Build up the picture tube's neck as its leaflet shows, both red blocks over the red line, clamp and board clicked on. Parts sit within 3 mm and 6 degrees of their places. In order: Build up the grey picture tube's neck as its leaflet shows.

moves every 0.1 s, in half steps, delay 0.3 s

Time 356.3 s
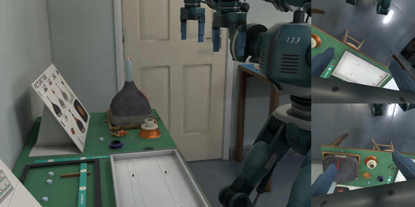C516 R535541610500600500548500412110e569498675 L558542535499600500548501412110e605501477

hold
B501498497
B502494490
B503489481
B505483471
B507477461
B508473453
B509469446
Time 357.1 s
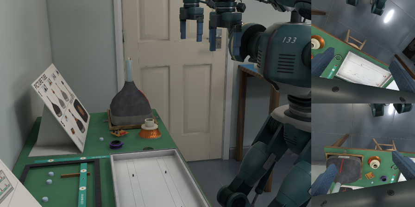C516 R534540615500600500545500411110e570498679 L554542540499600501545501411110e600501479

B510466441
B510464438
B510462435
B510462434
B510463436
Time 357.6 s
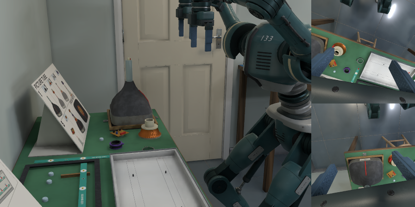C516 R532541645500600500527500404110e579498699 L537542567500600501528501404110e574501498

B510464437
B510466443
B509470448
B508474455
B506479463
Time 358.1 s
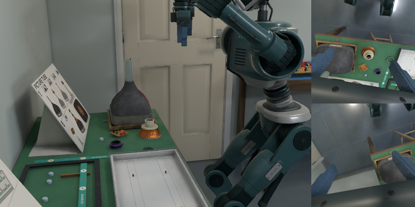C516 R538541683500600500504500400110e596498724 L525542605500600500505501400110e544501530

B505484472
B503490482
hold
hold
hold
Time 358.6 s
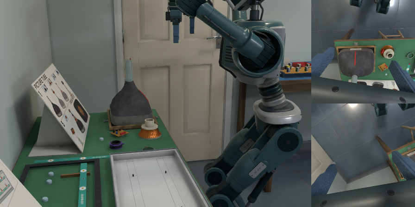C516 R545541704500600500490500400110e610498738 L522542629500600500491500400110e529501554

hold
hold
hold
hold
L497506494500490498500
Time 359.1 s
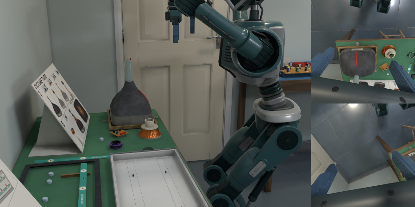C516 R546541704500600500490500401110e611498739 L522542630500600501490501400110e528501556

L495514490498478496496
L490526481499462492500
L485536473501446490492
L480546464503432488500
L478550462505422487496e504514447
L478550460507420487500
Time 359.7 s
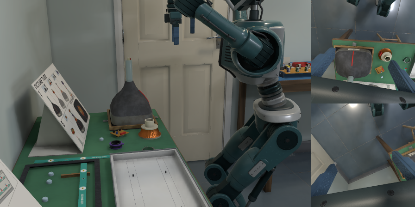C516 R546541705500600500490500401110e611498739 L521545628503600500505500400106e527502554

L476548460509420489497
L474550461511418491500
L472550461511418493496e519518436
L472548461511420493500e525516435
L470546461513420495497e527518437
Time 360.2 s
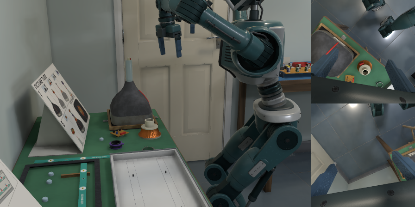C516 R546541704500600500490500401110e611498739 L515557618511599510567500426094e528507540

L470548461514420498500e530520438
L467550459514418500500e532518442
L467550459514418502500e533516448
L465548459515418504500e531512456
L465550457513418507500e528508465
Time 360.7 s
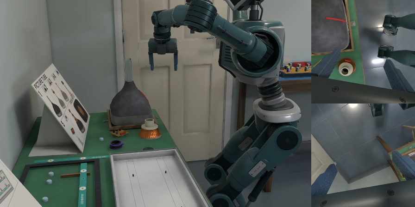C516 R546541704500600500490500401110e611498739 L507570608502596528600500491088e534512523

L467552457513418509500e519516472
L467554457511418511500e508526477
L469554459509418513500e494542485
L471558459507418513500e482542498
L472558461506418515500
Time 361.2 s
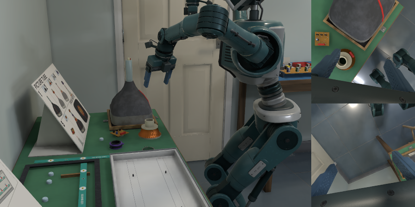C516 R546541704500600500490500401110e611498739 L498583598475591533580500560088e541516513

L476558462504418518500
L480560464502418518500
L483554470500426516500e446532554
L487550475500434514500e450530556
L494536483499452510500e463524548
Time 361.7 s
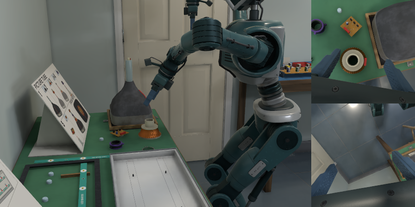C516 R546541704500600500490500401110e611498739 L491599587448585509518500598088e535525514

L497524488499470506500
L499512494498484504500
L500504498
hold
hold
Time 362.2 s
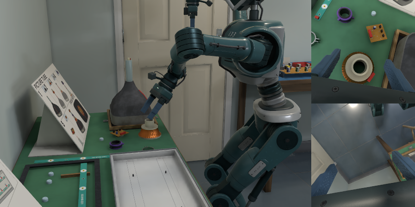C516 R546540704500600500490500401110e611498739 L488610582442579481468500595088e525532525

L508506503500500498479
L515516506500500500467
L517530508500500500500
L511540505
L504534502
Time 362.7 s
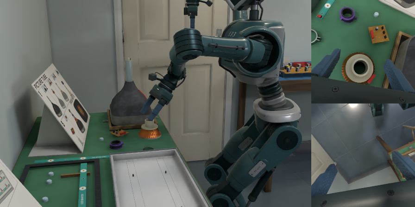C516 R546541704500600500490500401110e611498739 L488611581442579479465500594088e524533526

L502522502
L502510502
hold
hold
hold
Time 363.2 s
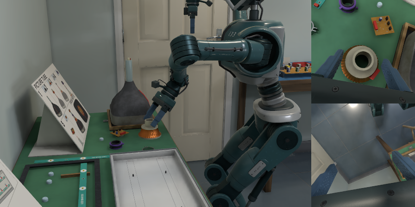C516 R546541704500600500490500401110e611498739 L491618583442579479465500594072e522538529

hold
hold
L500500500500500500469
hold
hold
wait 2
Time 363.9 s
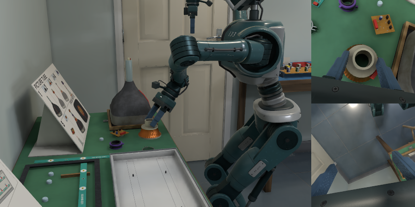C516 R546541704500600500490500401110e611498739 L491619583442579479465500594050e522539529

hold
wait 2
L500486500
L498470500e504478500
L495440507500506500500e511458491
L495416513500514500500e520448482
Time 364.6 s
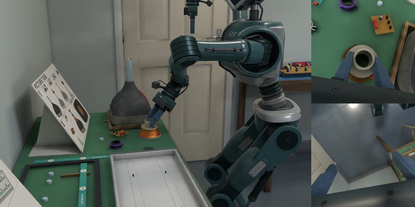C516 R546541704500600500490500401110e611498739 L491619583442579479465500594038e522539529

L491392525500530500500e531440472
L488382538500544500500e541436465
L483376548500554500500e544438465
L482374556502562500500e547446469
L480374560502564500500e541456473
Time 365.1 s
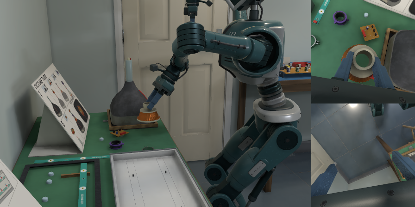C516 R546541704500600500490500401110e611498739 L489599586440579488480500598038e526528525

L481378562500564500500e531466485
L481378566500566500500e520472496
L481382568500566502500e507478507
L483390568500562502500e494484519
L485404562500556502500e485488528
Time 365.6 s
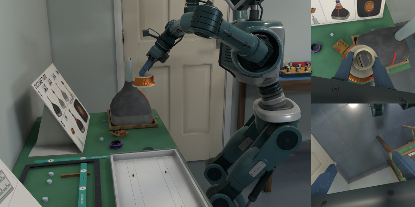C516 R546541704500600500490500401110e611498739 L485567602443579522535500594038e536515518

L489432547500540500500
L493454531502526500500
L498480514
L498494502500504502500
hold
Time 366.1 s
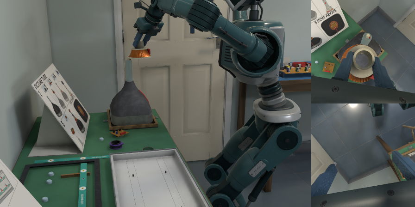C516 R546541704500600500490500401110e611498739 L482543617459579545574500567038e535511523

hold
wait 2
L491500511
L479502526
L461506546
L448512560500502500500
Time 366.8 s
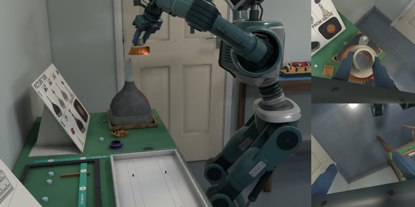C516 R546541704500600500490500401110e611498739 L481541618460579547576500565038e534511524

L452524558
L463536546
L480550524
L493558507
L500560500
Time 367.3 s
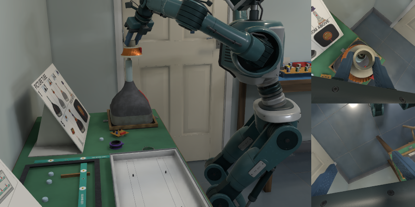C516 R546541705500600500490500401110e611498739 L471544629461579547577500564038e526511537

L500558500e495514494
L502564500
L502570498
L500578498
L500576500
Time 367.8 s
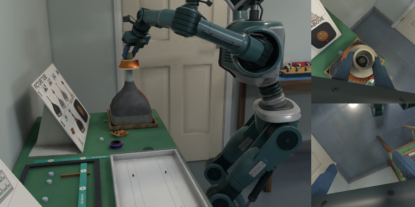C516 R546541704500600500490500401110e611498739 L469559633461579547577500564038e523517539

L502560500
L502546500
L500526500
L500514500
L500504500
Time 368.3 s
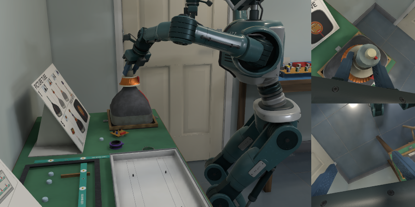C516 R546541704500600500490500401110e611498739 L469578633461579547577500564038e520524539

hold
hold
L500500500500500500500
hold
hold
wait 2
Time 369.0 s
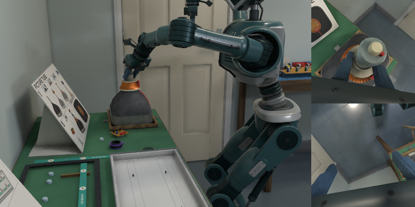C516 R546541704500600500490500401110e611498739 L469581633460578548577500564038e520525538

hold
hold
hold
L500500500500500500517
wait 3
L502498498
L507494491
L514488482498500500504
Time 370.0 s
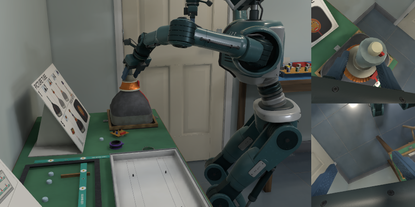C516 R546541704500600500490500401110e611498739 L469581633460578548577500564055e520525538

L525474469
L533466454500500498504
L539474437500504498500
L540496421500508500504
L534522410500510500500
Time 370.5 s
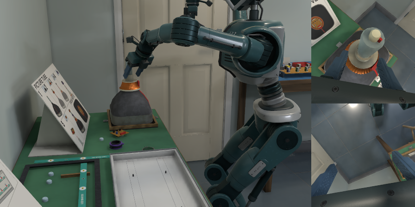C516 R546541705500600500490500401110e611498739 L472577628460579547577500564062e522524535

L531546400500512498505e557536415
L529560396500514498500e564542419
L527560398500514498504
L527564396500514498500
L525566395500514498500
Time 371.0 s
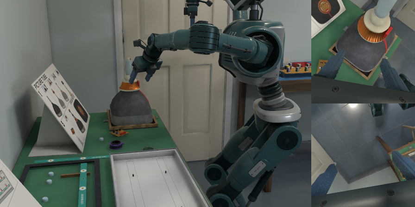C516 R546541704500600500490500401110e611498739 L481581605464579550581500558071e534528514

L523566395500516500500
L523564397500516500500
L521566397498514500500
L521566397498514498500
L517566398500516498500
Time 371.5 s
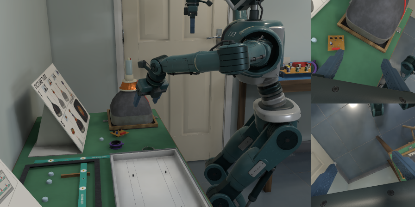C516 R546541704500600500490500401110e611498739 L487598578471578555588500547075e553540497

L513566400500516500500
L509562413500514500500
L505552431500510500500
L501536454498508500500
L499522472
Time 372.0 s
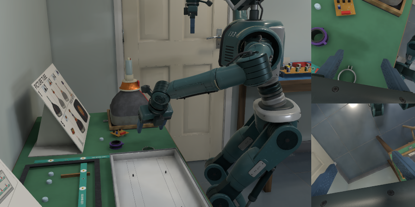C516 R546541704500600500490500401110e611498739 L491615552478579558594500535075e567547490

L497510488
L498504496500500500500
L500500500
hold
L500502500500500500494
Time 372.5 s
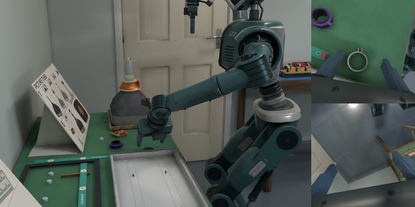C516 R546541704500600500490500401110e611498739 L491622543481579558595500531075e567548491

L496510498
L494518497500498500491
L494526497
L496528496e482498504
L498522498e487500505
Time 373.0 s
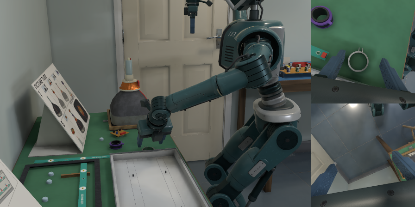C516 R546541704500600500490500401110e611498739 L491623542481579559595500531065e567548491

L496510498e492502503
hold
hold
L500500502500500500469
hold
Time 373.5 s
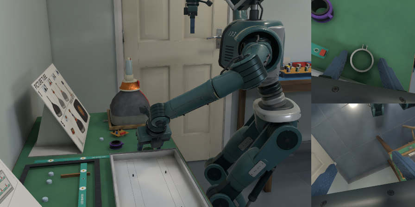C516 R546541704500600500490500401110e611498739 L490629542481579558595500532061e564549492

hold
hold
hold
hold
hold
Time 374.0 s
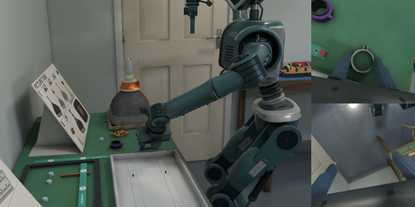C516 R546541704500600500490500401110e611498739 L490629542480579558595500532044e564549492

hold
L500488498
L500474500
L499452506
L496434517
L490418535500502500500
L486410554500504500500
L483410568500504500500
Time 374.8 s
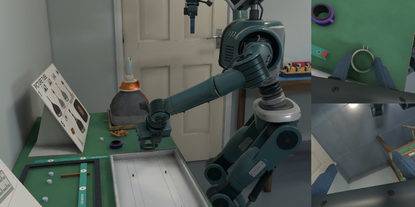C516 R546541704500600500490500401110e611498739 L490624542480579558595500532044e566548491

L480408579500504500500
L479410585500504500500e458470519
L479410585500504500500
L479408587500504500500
L479410587502504500500
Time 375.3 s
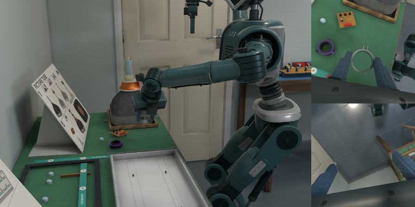C516 R546541704500600500490500401110e611498739 L487601557482579559596500529044e563544492

L477410589502506502500
L477414589
L478418595500504500500e440450555
L476422597500504500500e439446565
L475430601500504500500
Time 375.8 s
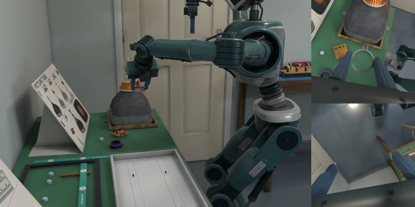C516 R546541704500600500490500401110e611498739 L481577579484579559597500525044e549535500

L475438603500504502500
L474450609502504502500
L474462611502504502500
L475480605500504500500
L478492595500504500500e465484582
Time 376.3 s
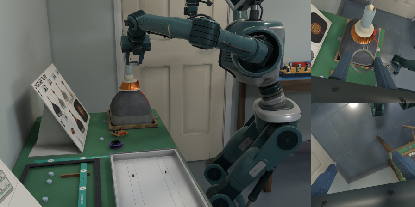C516 R546541704500600500490500401110e611498739 L476558605487579560598500521044e533523517

L483500570
L488502541
L494502519
hold
hold
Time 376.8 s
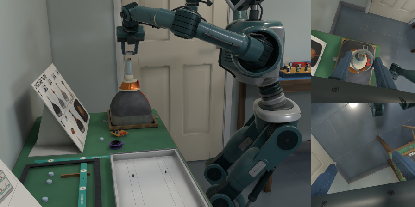C516 R546541705500600500490500401110e611498739 L470552631490579560598499518044e522518539

hold
hold
L498506498
L498514498496502500500
L498532498490502499500
L498546500486502498500
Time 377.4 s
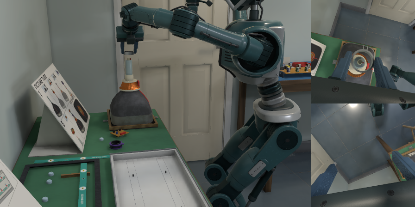C516 R546541704500600500490500401110e611498739 L470553633489579560598500518044e522518541

L498560500479500496500
L498566502475500495500
L500560502477500496500
L500550500484500498500
L500530498490500499500
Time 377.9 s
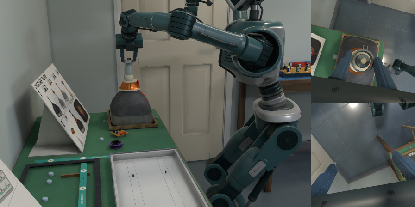C516 R546541704500600500490500401110e611498739 L469564633491586550599500517044e520519545

L500518500
hold
hold
hold
L500504502500498500500
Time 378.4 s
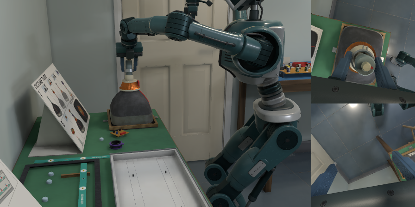C516 R546541704500600500490500401110e611498739 L469573633493591541599500517044e518521551

L498508504
L500512502
L500512500
L502510496504500500500
L500508496508500501500
L500504496517500504500
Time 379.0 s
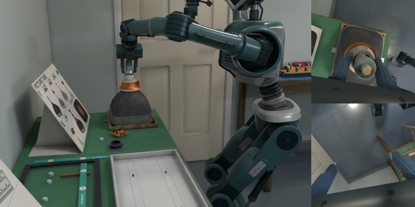C516 R546541704500600500490500401110e611498739 L469575634493591541598500518044e518522551

L502502496525500505500
L502500498529500505500e509520451
L500500500525500503500
L500500500514500502500
hold
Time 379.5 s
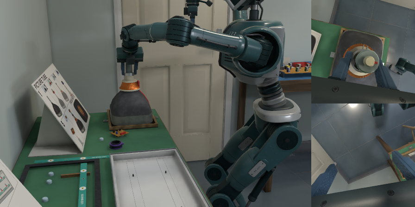C516 R546541704500600500490500401110e611498739 L469576633490584553598500518044e518525544

hold
hold
L500506500
L500514502
L500524502
L500528500
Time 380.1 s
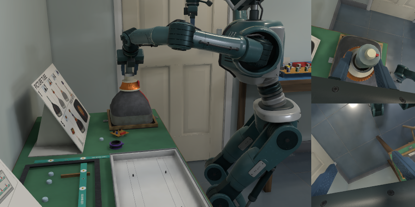C516 R546541704500600500490500401110e611498739 L469576633489579561598500518044e519528539

L500530500
L500524500
L500526500
L500530500
hold
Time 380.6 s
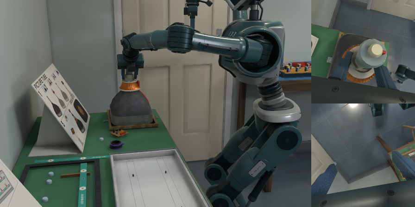C516 R546541704500600500490500401110e611498739 L469581633489578561598500518044e519530539

hold
L500520500
L500512500
L500504500
L500496500
L500494500
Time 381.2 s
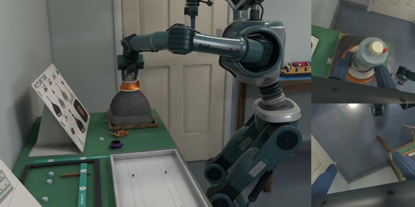C516 R546541704500600500490500401110e611498739 L469582633488578562598501518044e519531538

hold
hold
hold
hold
L500500500
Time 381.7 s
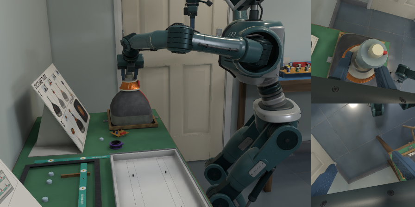C516 R546541704500600500490500401110e611498739 L469582633489579560598500518044e518530539

L500504500500500500517
hold
hold
hold
L502502498
L503494492
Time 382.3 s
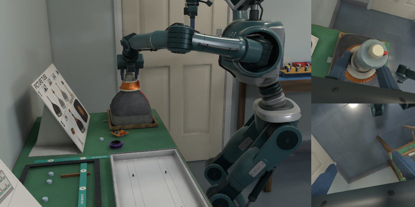C516 R546540704500600500490500401110e611498739 L469582633489579560598500518054e518531539

L504486481500500500504
L506474463
L506468447500496500507
L504478429500488500500
L501500417500478500504
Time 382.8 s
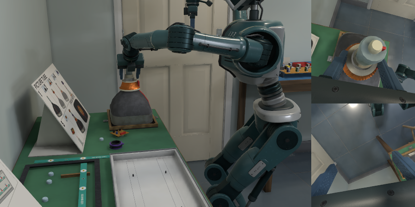C516 R546541704500600500490500401110e611498739 L469580631489579560598500518062e519530537

L492530410500464500500e541494435
L488554405500454500504e542496441
L483570401500450500500e541500447
L483576399500448500500
L483576397498446500500
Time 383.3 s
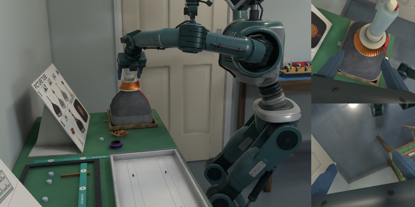C516 R546541704500600500490500401110e611498739 L469579613479579558594500533073e528528522

L483574397498446500503e530530461
L485576397500446500500e528550461
L485578395500446500500e525554467
L485572397498446500500
L485570399498448500500
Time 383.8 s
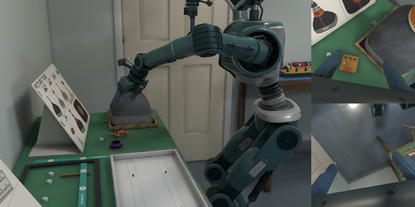C516 R546541705500600500490500401110e611498739 L465597586455579542569500573080e537531510

L488560411500454502500
L490550427500462502500
L493534451498474500500
L497520472498486500500
L499508488500494500500
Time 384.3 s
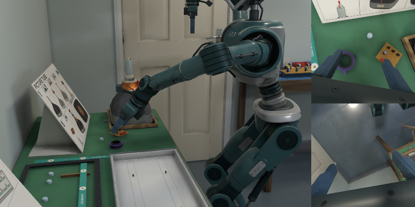C516 R546541704500600500490500401110e611498739 L461616561441579518529500596080e543542503

hold
L500500500
hold
L500502500500500500494
L498506500
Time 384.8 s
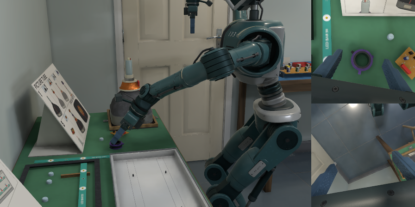C516 R546541704500600500490500401110e611498739 L459621553439579510516500599080e543545503

L496514502500500500490
L496520502
L496524502
L498518500
L500510500
hold
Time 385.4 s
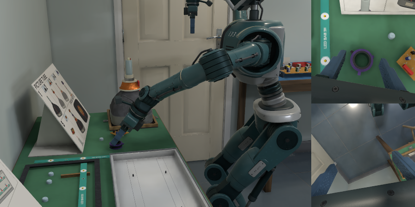C516 R546541704500600500490500401110e611498739 L459624554439579510516500599067e542546504

L500502500
hold
hold
L500500500500498500467
hold
hold
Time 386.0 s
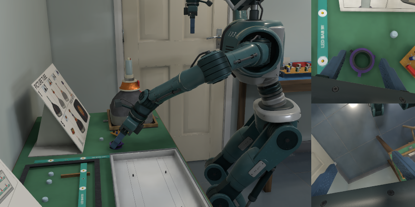C516 R546541704500600500490500401110e611498739 L459627554439579510516500599067e542548504

hold
hold
hold
hold
hold
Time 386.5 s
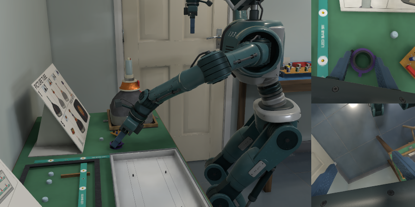C516 R546541704500600500490500401110e611498739 L459627554439579510515500599047e541548504

L500490500e502490498
L502476500e504484496
L503452506e511476493
L507434513500502500500e511472493
L515416527500504500500
L523406542500504500500
L530402555500504500500
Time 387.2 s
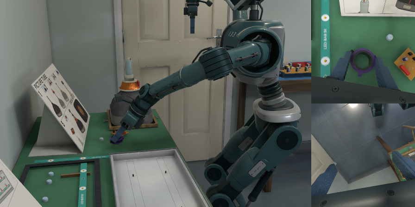C516 R546541704500600500490500401110e611498739 L459620554439579510515500599047e542545504

L533402565500506500500
L536404571500506500500e493458511
L534404573500506500500
L532402575500506500500
L531406579500508498500
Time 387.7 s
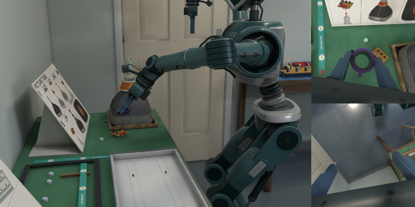C516 R546541704500600500490500401110e611498739 L467595567439578512520500598047e545537502

L529412583500506498500e472444541
L528414590500506500500
L524420594500506500500
L519428599502508500500
L514436607502508500500e464448578
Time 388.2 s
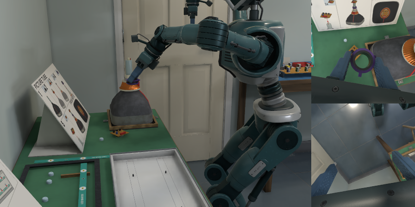C516 R546541704500600500490500401110e611498739 L476571587441579515526500597047e540525509

L512446611500506502500
L507458606500506502500
L504472592
L501484566502504500500
L501490544
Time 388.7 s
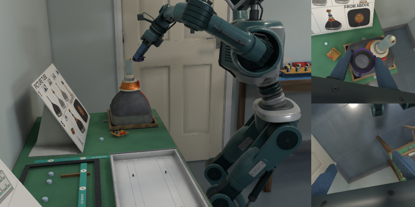C516 R546541704500600500490500401110e611498739 L481554615441579519531501595047e531511529

L500494520
L499498506
hold
hold
L489502505
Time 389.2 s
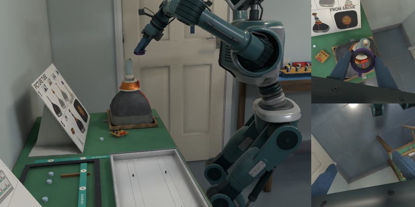C516 R546541704500600500490500401110e611498739 L481551627442579521533500594047e526507542

L473504511
L454508517500502500500e489506525
L442512520
L454516517
L471520509
L488522503
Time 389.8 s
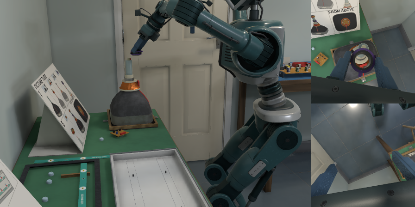C516 R546541704500600500490500401110e611498739 L476552630442579521534500594047e525508545

L498526500
L500536500
L500546500
L500556500
L500558500
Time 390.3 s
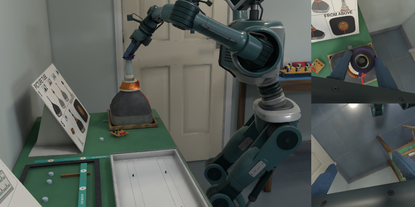C516 R546541704500600500490500401110e611498739 L469557632442579521534500594047e522512548

L500550500
L500540500
L502526500
L502514500
L500504500498500500500
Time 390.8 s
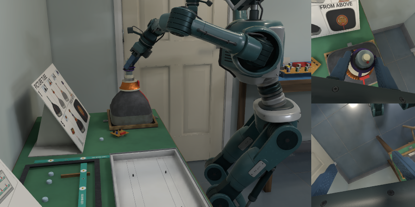C516 R546541704500600500490500401110e611498739 L468570632442579521534500594047e520518548

hold
hold
L500500500500500500500
hold
hold
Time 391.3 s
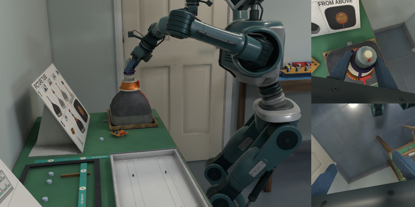C516 R546541704500600500490500401110e611498739 L469574632442579521534500594047e519519549

hold
L500500500500500500517
hold
hold
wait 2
L506496497
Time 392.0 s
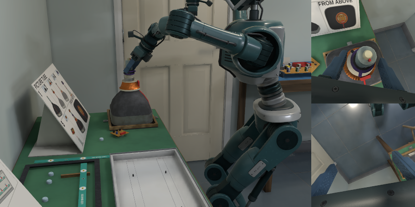C516 R546541704500600500490500401110e611498739 L469574632442579521534500594064e519519549

L515490494500500500504
L529478487
L542468479500500500505
L545474467500504500500
L541492451500508498505
L523522433500512498500
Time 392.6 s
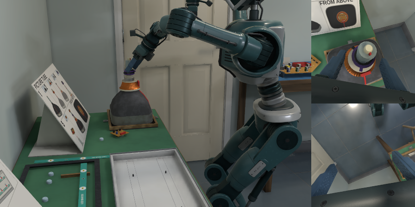C516 R546541704500600500490500401110e611498739 L472572631442579521534500594068e520517547

L503546419500516498506e529532412
L483566413500518498500e531546412
L471572415500520500503e534552420
L463580420500520500500e531552434
L457582422500520500500
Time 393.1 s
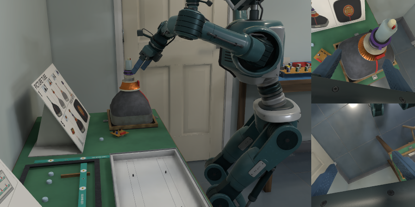C516 R546541704500600500490500401110e611498739 L479573616444579526542500591084e526519529

L456584426500520500500
L457588434500520498500
L462594444500520498500
L465598452498520500500
L474592463498518502500e494534503
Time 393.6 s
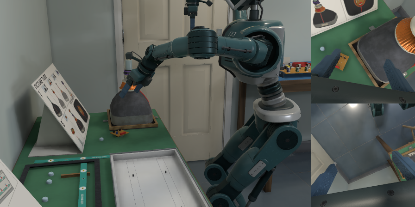C516 R546541704500600500490500401110e611498739 L469593596450579536558500582087e534533513

L483580476500514502500
L491554487500510500500
L495536492500506500500
L498516496
hold
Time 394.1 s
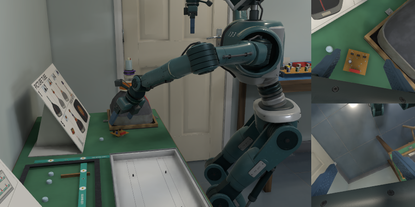C516 R546541704500600500490500401110e611498739 L461616585456579543570500571087e533543512

hold
L498508500500500500493
L498518500500500500485
L498526500
L498528500
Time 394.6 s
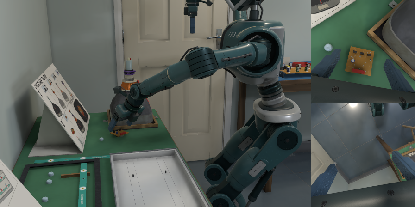C516 R546541704500600500490500401110e611498739 L460621584457579544572500569087e533546512

L498524500
L500514500
L500504500
hold
hold
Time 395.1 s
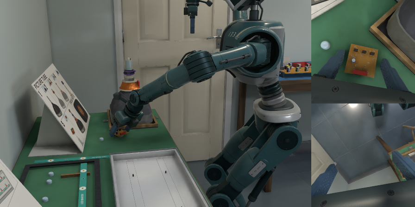C516 R546541704500600500490500401110e611498739 L459628584457579544572500569072e532549514

hold
L500500500500500500470
hold
hold
hold
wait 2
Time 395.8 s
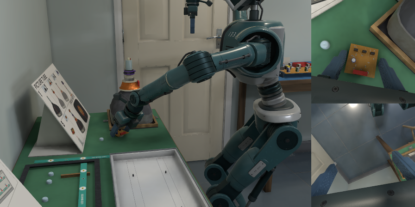C516 R546541704500600500490500401110e611498739 L460628584457579544572500569059e531549514

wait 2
L500488500
L500474502
L503448506500496500500
L509428509500492500500
L518406520500484500500e513448489
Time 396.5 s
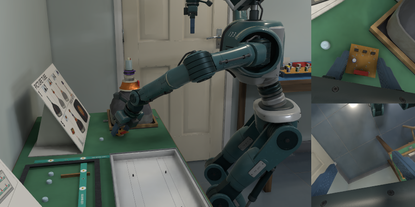C516 R546541704500600500490500401110e611498739 L460626584457579544572500569055e532549514

L527398529500476500500
L537396540500468500500
L543392548500462500500
L546394555500460500500
L545396560500462500500e476442543
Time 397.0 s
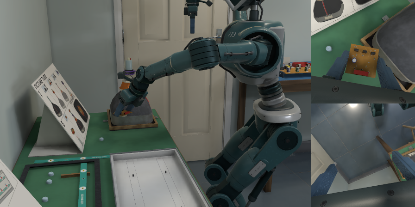C516 R546541704500600500490500401110e611498739 L464605588451579538562500578055e534539511

L545400562500462500500e470434560
L545402565500462500500e470428574
L544406572500462500500e469430588
L541410578500462500500e473428604
L536418587500462500500e479430619
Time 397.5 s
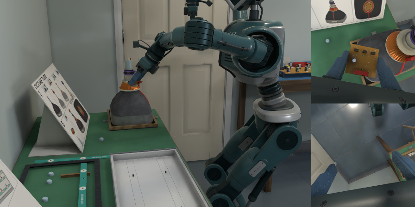C516 R546540704500600500490500401110e611498739 L477578603441579519531500595055e531525519

L526428590500462500500e486440626
L509444587500466500500e491458624
L494462577500470500500e496476609
L484480554500478500500e498490579
L483492532502486502500
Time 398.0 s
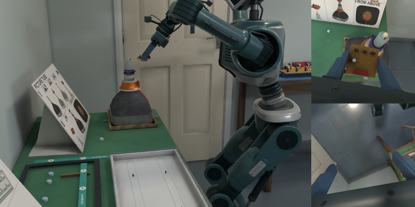C516 R546541704500600500490500401110e611498739 L486557624439579498497500600055e525507547

L487498513
hold
hold
hold
L485502496
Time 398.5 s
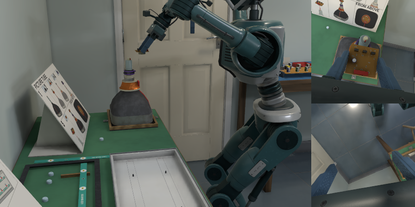C516 R546541704500600500490500401110e611498739 L483553634439579490483500599055e524504565

L467504494
L445506490500502500500
L434508487
L446512488500502500500
L465514494
L486514498
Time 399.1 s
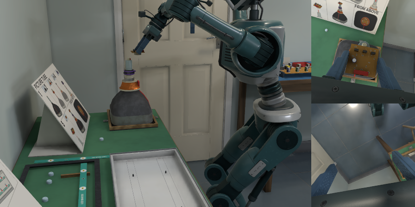C516 R546541704500600500490500401110e611498739 L477554633439579490484500599055e523506565

L496514500
L500512500
L502508500
hold
hold
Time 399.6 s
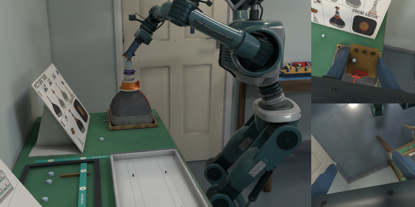C516 R546541704500600500490500401110e611498739 L468557632439579491484500599055e521510564

L500500500
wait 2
L500504500
L500510500
L500516498
L500522500
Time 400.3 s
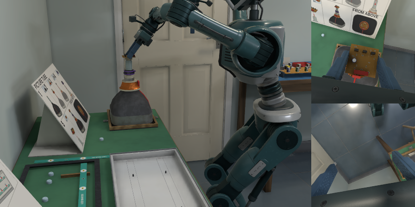C516 R546541704500600500490500401110e611498739 L468558632439579491485500599055e521510564

L500526500
L500528500
L500530498
hold
hold
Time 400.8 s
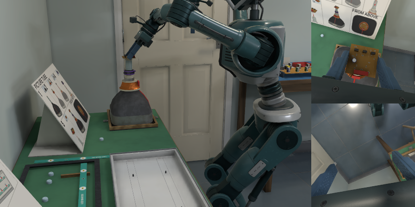C516 R546540704500600500490500401110e611498739 L468559632438578491484499599055e521511564

L500526498
L500520498
L500512498
L500502498
L500496498
L502494498
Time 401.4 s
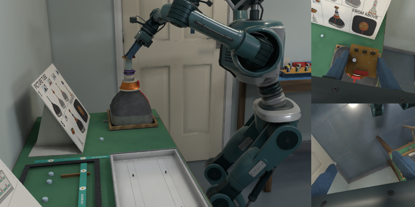C516 R546541705500600500490500401110e611498739 L468559632438578491484499599055e521511564

L502492498
hold
hold
L502498500500500500500
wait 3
L500500500
hold
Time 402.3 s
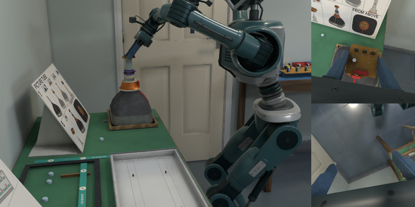C516 R546541704500600500490500401110e611498739 L468559632439578491484500599055e521511564

hold
hold
L500500500500500500517
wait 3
L502498500
L510488501
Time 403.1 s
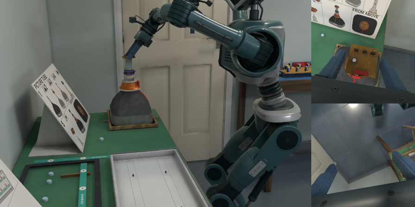C516 R546541704500600500490500401110e611498739 L468559632439578491484500599072e521511564

L522476502500500498504
L539464506
L555454510
L576446514
L586442515
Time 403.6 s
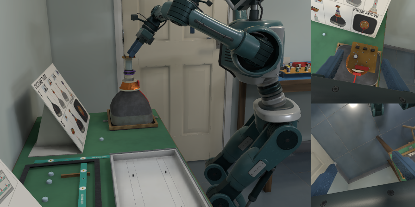C516 R546541704500600500490500401110e611498739 L471556632439579490484500599076e521509564

L586448515
L578458514500500500503
L559470510
L535482506
L516492502
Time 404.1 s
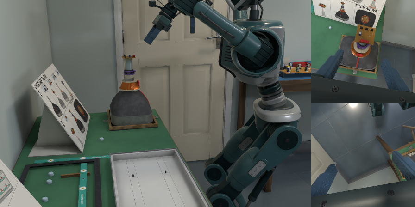C516 R546541704500600500490500401110e611498739 L492542635439579491485500599076e527500565

hold
L500500500
hold
hold
hold
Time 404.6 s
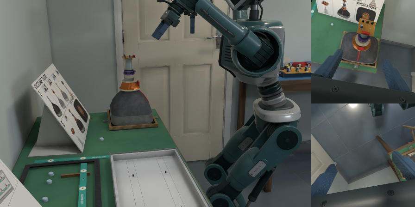C516 R546541704500600500490500401110e611498739 L499539636439579491485500599079e530497566

hold
hold
hold
hold
hold
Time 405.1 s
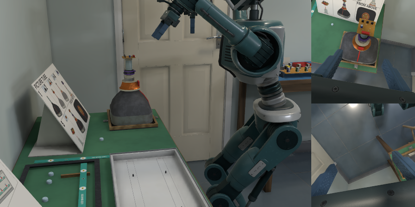C516 R546541704500600500490500401110e611498739 L498539636439579491485500599079e530497566

done
